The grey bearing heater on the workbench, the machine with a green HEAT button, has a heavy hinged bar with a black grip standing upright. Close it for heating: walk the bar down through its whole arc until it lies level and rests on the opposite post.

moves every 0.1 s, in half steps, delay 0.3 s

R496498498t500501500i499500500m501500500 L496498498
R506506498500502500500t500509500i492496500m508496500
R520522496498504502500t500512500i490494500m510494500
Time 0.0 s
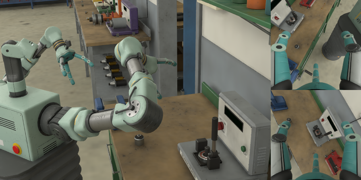C523 R512631587544567560577505437142t500418647i571541647m429541647e494622489 L420648657548567444451468419142t500582647i571459647m429459647e339654694

R542542494498506506500t500511500i491494500m509494500
R564564493496510510500t500508499i491495499m509495499
R580578491494512512500t500506500i491495500m509495500
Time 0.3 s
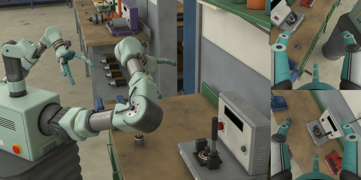C523 R512631587545567559577505436137t500423647i566539647m434539647e495622490 L420648657548567444451468419142t500582647i571459647m429459647e339654694

R588586489494516512500t500505500i491495500m509495500
R590588487494516512500t500506500i490494500m510494500
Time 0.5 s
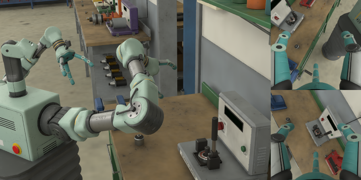C523 R517636587544568558576506435121t500431647i559534647m441534647e497626490 L420648657548567444451468419142t500582647i571459647m429459647e339654694

R588590487494518512500t500507500i490494500m510494500
R586590487494516512500t500508500i490494500m510494500e528578520
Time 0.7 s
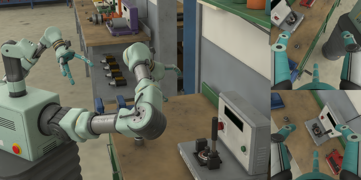C523 R524643586544571555573508432110t500435647i553531647m447531647e499632491 L420648657548567444451468419142t500582647i571459647m429459647e339654694

R586592487494518510500t500508500i490494500m510494500e528580524
R582588487494516508500t500508500i491495500m509495500e526584526
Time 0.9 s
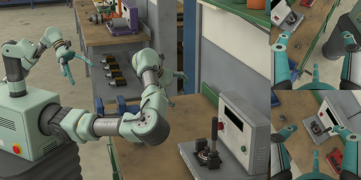C523 R531650585544573552570509429098t500439647i548528647m452528647e501638492 L420648657548567444451468419142t500582647i571459647m429459647e339654694

R576582487496516506500t500508500i496498500m504498500e522576526
R562570489496512504500t500508500i496498500m504498500e512566520
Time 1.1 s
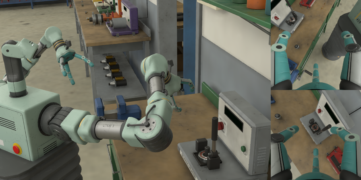C523 R536655585543575550567510426089t500443647i543525647m457525647e503644493 L420648657548567444451468419142t500582647i571459647m429459647e339654694

R548558491498510502500t500510500i498499500m502499500e508554516
R530538490t500508499i487492497m513492497e504538508
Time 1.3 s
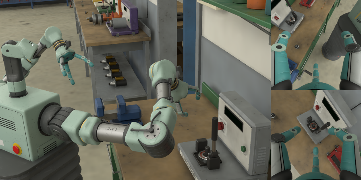C523 R543662584544577547563511423078t500447647i538522647m462522647e505650496 L420648657548567444451468419142t500582647i571459647m429459647e339654694

R516520492t500503500i499499500m501499500
R504508494t500507499i492495498m508495498
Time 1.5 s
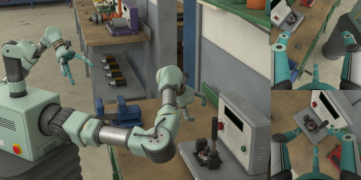C523 R549669584544578545560511421071t500454647i537521647m463521647e506655497 L420648657548567444451468419142t500582647i571459647m429459647e339654694

Rt500501500i506503501m494503501 L496498500
hold
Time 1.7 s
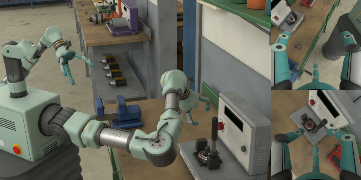C523 R552671583545578544559511420059t500458646i530517646m470517646e506658498 L420648657548567444451468419142t500582647i571459647m429459647e339654694

hold
hold
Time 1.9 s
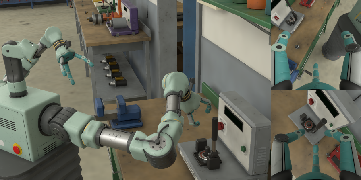C523 R552672583545578544559511420056t500461646i530517646m470517646e506658498 L420648657548567444451468419142t500582647i571459647m429459647e339654694

Ri501501500m499501500
hold
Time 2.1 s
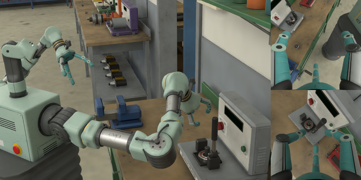C523 R552672583545578544559511420065t500460646i535520646m465520646e506658498 L420648657548567444451468419142t500582647i571459647m429459647e339654694

R492496494
R490494492
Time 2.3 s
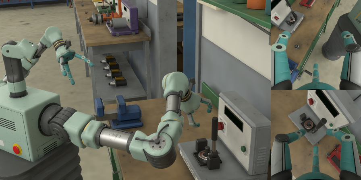C523 R552672583545578544559511420066t500459646i536521647m464521647e506658498 L420648657548567444451468419142t500582647i571459647m429459647e339654694

hold
hold
hold
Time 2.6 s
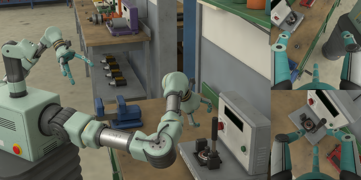C523 R552672583545578544559511420066t500459646i536521646m464521646e506658498 L420648657548567444451468419142t500582647i571459647m429459647e339654694

hold
R512516496t500502500i498499500m502499500
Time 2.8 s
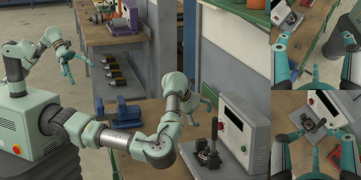C523 R551671583545578544559511420066t500459646i536521646m464521646e506659498 L420648657548567444451468419142t500582647i571459647m429459647e339654694

R530536496t500503500i496498499m504498499
R552562501i497499500m503499500
R566578509i497498500m503498500
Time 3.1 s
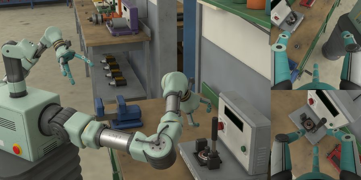C523 R552672583545578544559511420066t500460646i536521647m464521647e506659498 L420648657548567444451468419142t500582647i571459647m429459647e339654694

R570590521t500506499i493496499m507496499e508552530
R566594533t500504500i496498500m504498500e511566548
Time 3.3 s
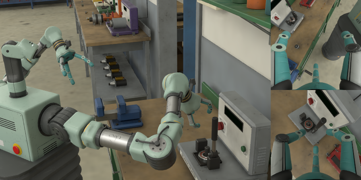C523 R554674583545578544559511420062t500461646i534520646m466520646e507662498 L420648657548567444451468419142t500582647i571459647m429459647e339654694

R552588545t500504500i496498500m504498500
R537576550t500506501i494497501m506497501
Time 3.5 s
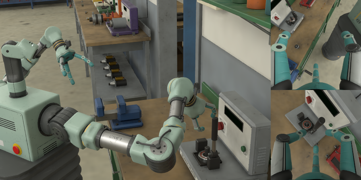C523 R559681583544578544559511420059t500462646i532519646m468519646e507665500 L420648657548567444451468419142t500582647i571459647m429459647e339654694

R526558546t500511501i491494501m509494501
R516542538t500511500i490494500m510494500
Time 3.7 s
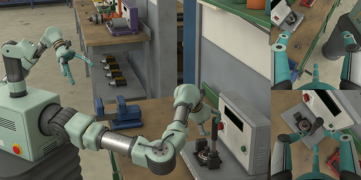C523 R566690587544578544559511420051t500466646i529517646m471517646e508670504 L420647657548567444451468419142t500582647i571459647m429459647e339654694

R508524524t500512500i489494500m511494500
Rt500503499i496498499m504498499
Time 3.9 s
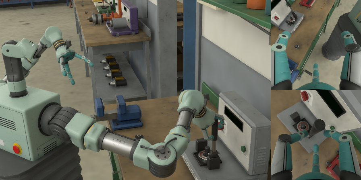C523 R568694590544578544559511420046t500469646i526516647m474516647e509675508 L420648657548567444451468419142t500582647i571459647m429459647e339654694

Rt500505498i493496497m506496497
Ri493496496m508495496
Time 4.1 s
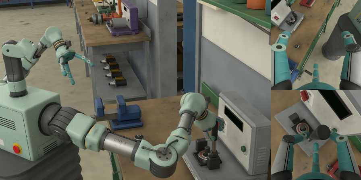C523 R570698594545578544559511420028t500478647i519511647m481511647e509677511 L420648657548567444451468419142t500582647i571459647m429459647e339654694

Rt500507497i490494495m511493495
R496498502t500507498i490494496m512492495
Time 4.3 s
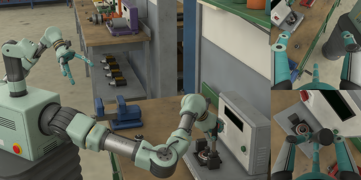C523 R570699594545578544559511420027t500480646i518511647m481512647e509677511 L420647657548567444451468419142t500582647i571459647m429459647e339654694

Rt500508497i489493495m513492494
R496498508496500498500t500508497i488493494m514491493
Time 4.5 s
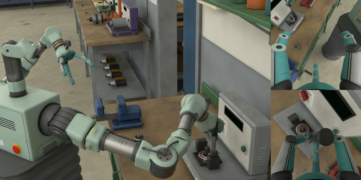C523 R570699594545578543559511420025t500481645i517510646m481512647e509677511 L420647657548567444451468419142t500582647i571459647m429459647e339654694

R494498514490498496500t500509496i487492493m515490492
R492500524482498494500t500510496i486492493m516490492
R490500534474496494500i485491492
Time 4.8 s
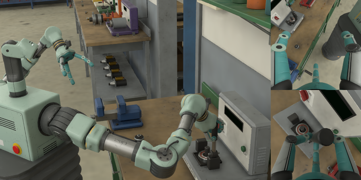C523 R570699594545578543559510420025t500481646i517510646m481512647e509677512 L420647657548567444451468419142t500582647i571459647m429459647e339654694

R488504544464494492500e525480574
R487506552458492492500e527470584
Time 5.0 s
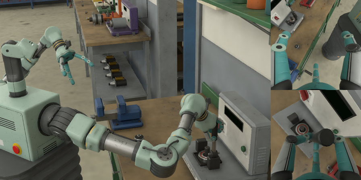C523 R570699594545579541559508420024t500482645i517511646m481512646e510677514 L420647656548567444451468419142t500582647i571459647m429459647e339654694

R487512556454490490500e525466588
R487516556452488489500e523460592
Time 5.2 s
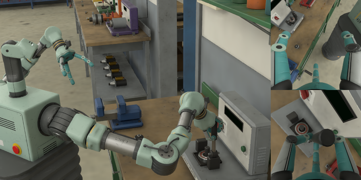C523 R570699596546581536560501420024t500482646i517511646m481512646e512675518 L420647656548567444451468419142t500582647i571459647m429459647e339654694

R487520554452486489500e519452588
R487522550452486491500e517444592
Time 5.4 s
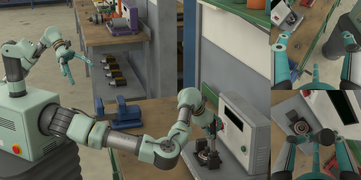C523 R569699600547584527561490422024t500482646i517511646m481512646e514672525 L420648657548567444451468419142t500582647i571459647m429459647e339654694

R487526548452486493500e511444592
R490530546452486493500e505452594
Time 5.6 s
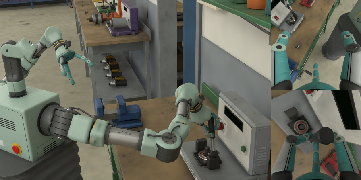C523 R568701604549586515564476427025t500481646i517511646m481512646e516669532 L420648657548567444451468419142t500582647i571459647m429459647e339654694

R490532542452486493500e501456602
R490536540452486495500e495466606
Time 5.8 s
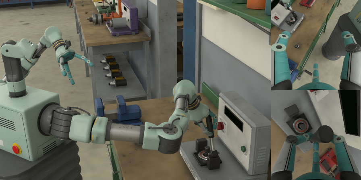C523 R568702607550586508565468431025t500481646i517511646m481512646e517664538 L420648657548567444451468419142t500582647i571459647m429459647e339654694

R492538538452486495500e489478608
R492542534452486497500e483486608
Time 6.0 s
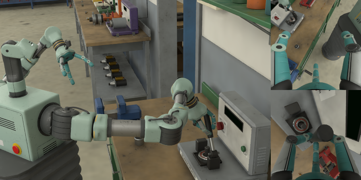C523 R567704610551586498567459438025t500481646i517511646m481511646e517660546 L420647657548567444451468419142t500582647i571459647m429459647e339654694

R492544532452488497500e477490614
R494546528452490497500e471494618
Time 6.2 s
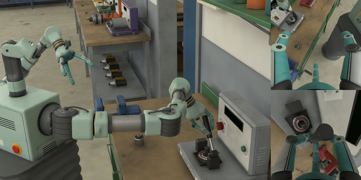C523 R566707613552584488568450446025t500480647i517511646m481511646e517658554 L420648657548567444451468419142t500582647i571459647m429459647e339654694

R494548524452490497500e463502618
R496548522452492497500e455516620
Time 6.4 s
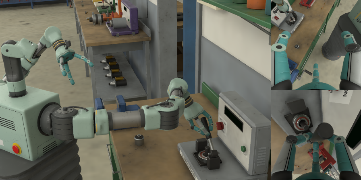C523 R566711616554581476569441458025t500480647i517512647m481511645e515656562 L420647657548567444451468419142t500582647i571459647m429459647e339654694

R498544516454492498500t500512495i486488492m515492494e451522611
R498544512458494498500e445528605
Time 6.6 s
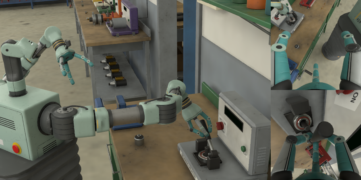C523 R565714618555577466570436468024t500480647i517512647m482510645e513656571 L420648657548567444451468419142t500582647i571459647m429459647e339654694

R498540508464496496500
R498532506472498496500
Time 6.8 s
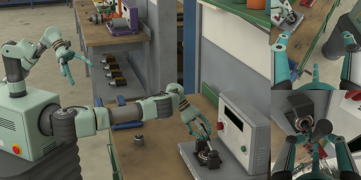C523 R565716619555573460570433475024t500480647i516512646m482510645e509656579 L420647657548567444451468419142t500582647i571459647m429459647e339654694

R498526504478498496500
R498524502482498498500t500512494m516495493
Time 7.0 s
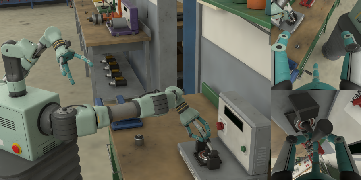C523 R565720620557566450570430486024t500480647i517512647m482509645e505658587 L419648657548567444451468419142t500582647i571459647m429459647e339654694

R500520500484498498500e460538546
R498520500488496498500i487487491e468530540
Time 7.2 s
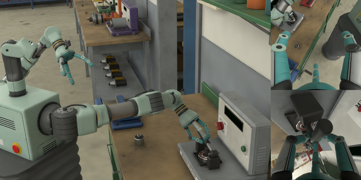C523 R565722620557562446569428491024t500480647i517512647m482509646e502661592 L419647657548567444451468419142t500582647i571459647m429459647e339654694

R500518498492496498500
R500516498t500510496i488484492m517494493
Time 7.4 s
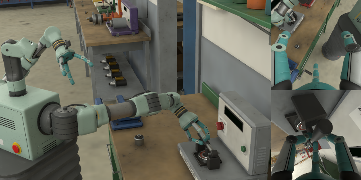C523 R565723620558558443568427494024t500481646i516513647m482509646e500664595 L419647657548567444451468419142t500582647i571459647m429459647e339654694

R500514498500498502500
hold
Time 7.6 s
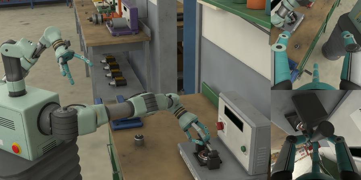C523 R565723620559556441567426497024t500482646i515514646m481510646e498665597 L419648657548567444451468419142t500582647i571459647m429459647e339654694

Rt500509496i489482491m518494492
hold
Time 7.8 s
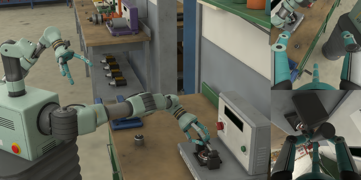C523 R565723620559555441567425498024t500482646i515514646m481510646e497665598 L419647657548567444451468419142t500582647i571459647m429459647e339654694

Rt500507497i490490494m514496495
R500510498t500502499i497495498m505499498
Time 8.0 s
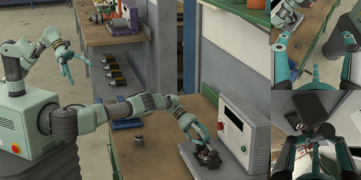C523 R565723620559555441567426498024t500482646i515514647m481510646e497665598 L419647657548567444451468419142t500582647i571459647m429459647e339654694

R500506498t500499500i501500500m499500500
R498500498t500497500i502500500m498501500
R494492500t500496500i504500500m498501500
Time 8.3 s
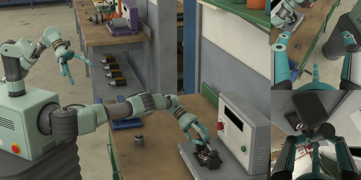C523 R565723620559555441567426498025t500482646i515515647m480511646e497665598 L419648657548567444451468419142t500582647i571459647m429459647e339654694

R484476506t500496500i505501500m498502500
R470454516504500504500t500488501i514504500m491507500
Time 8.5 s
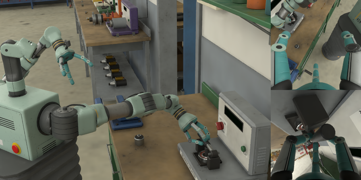C523 R565724621559555441567426498028t500480646i516516647m478511646e497665598 L419648657548567444451468419142t500582647i571459647m429459647e339654694

R450428531510500508500t500481501i518506500m485509500
R436406543516500516500i515505500m488507500
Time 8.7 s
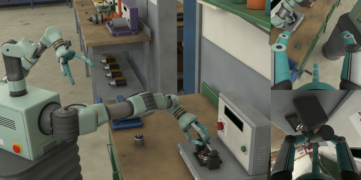C523 R564723622559556442568426498033t500477646i519516647m477512646e498663598 L420648657548567444451468419142t500582647i571459647m429459647e339654694

R427392551522500522500m493504500
R425388555524500526500i503501500
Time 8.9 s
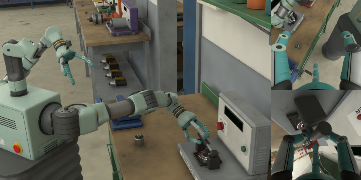C523 R561718624558558443569428496055t500465647i530519647m468518647e498659597 L420648657548567444451468419142t500582647i571459647m429459647e339654694

R431396549524500524500
R440410543520502520500
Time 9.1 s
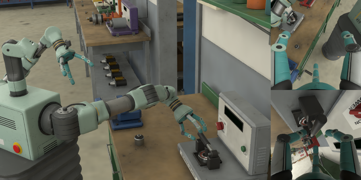C523 R555710629554565447573432492066t500460647i535521647m465520647e499651597 L420647657548567444451468419142t500582647i571459647m429459647e339654694

R458438528514500514500
hold
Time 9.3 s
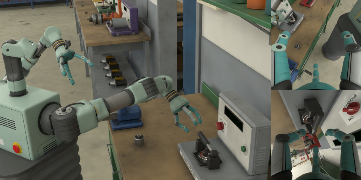C523 R550702633550571451577438488066t500459647i535521647m464520647e499644596 L420647657548567444451468419142t500582647i571459647m429459647e339654694

hold
hold
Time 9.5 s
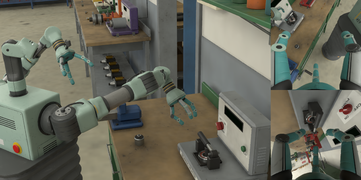C523 R546697636547575454580441486066t500459647i535521647m464520647e498639596 L420648657548567444451468419142t500582647i571459647m429459647e339654694

hold
hold
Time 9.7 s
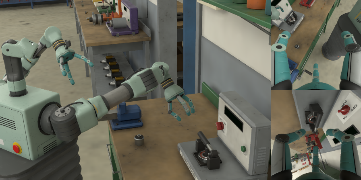C523 R546696636546576454580442486066t500459647i535521647m464520647e498638596 L420648657548567444451468419142t500582647i571459647m429459647e339654694

hold
R500496496
hold
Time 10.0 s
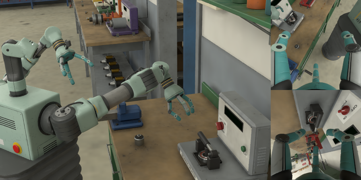C523 R546696636546576454580442486066t500459647i535521647m464520647e498638596 L420648657548567444451468419142t500582647i571459647m429459647e339654694

hold
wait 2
R498498498
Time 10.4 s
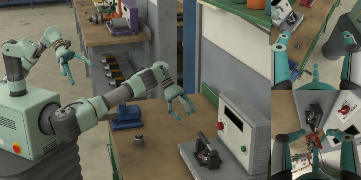C523 R546696636546576454580442486066t500459647i535521647m464520647e498638596 L420648657548567444451468419142t500582647i571459647m429459647e339654694

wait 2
R498498496
hold
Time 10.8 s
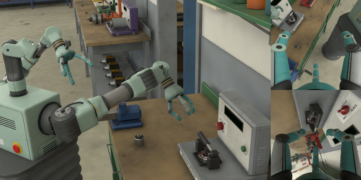C523 R546696636546576454580442486066t500459647i535521647m464520647e498638596 L420648657548567444451468419142t500582647i571459647m429459647e339654694

hold
hold
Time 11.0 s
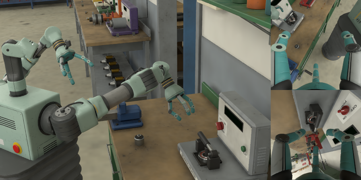C523 R546696636546576454580442486066t500459647i535521647m464520647e498638596 L420648657548567444451468419142t500582647i571459647m429459647e339654694

hold
hold
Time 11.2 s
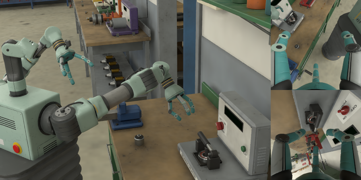C523 R546696636546576454580442486066t500459647i535521647m464520647e498638596 L420648657548567444451468419142t500582647i571459647m429459647e339654694

hold
hold
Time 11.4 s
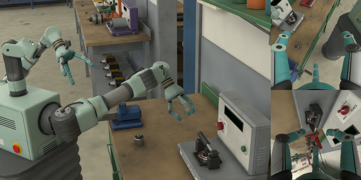C523 R546696636546576454580442486066t500459647i535521647m464520647e498638596 L420648657548567444451468419142t500582647i571459647m429459647e339654694

hold
hold
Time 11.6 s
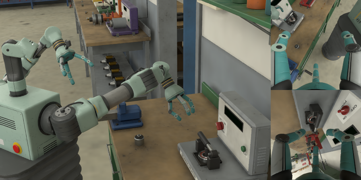C523 R546696636546576454580442486066t500459647i535521647m464520647e498638596 L420648657548567444451468419142t500582647i571459647m429459647e339654694

done
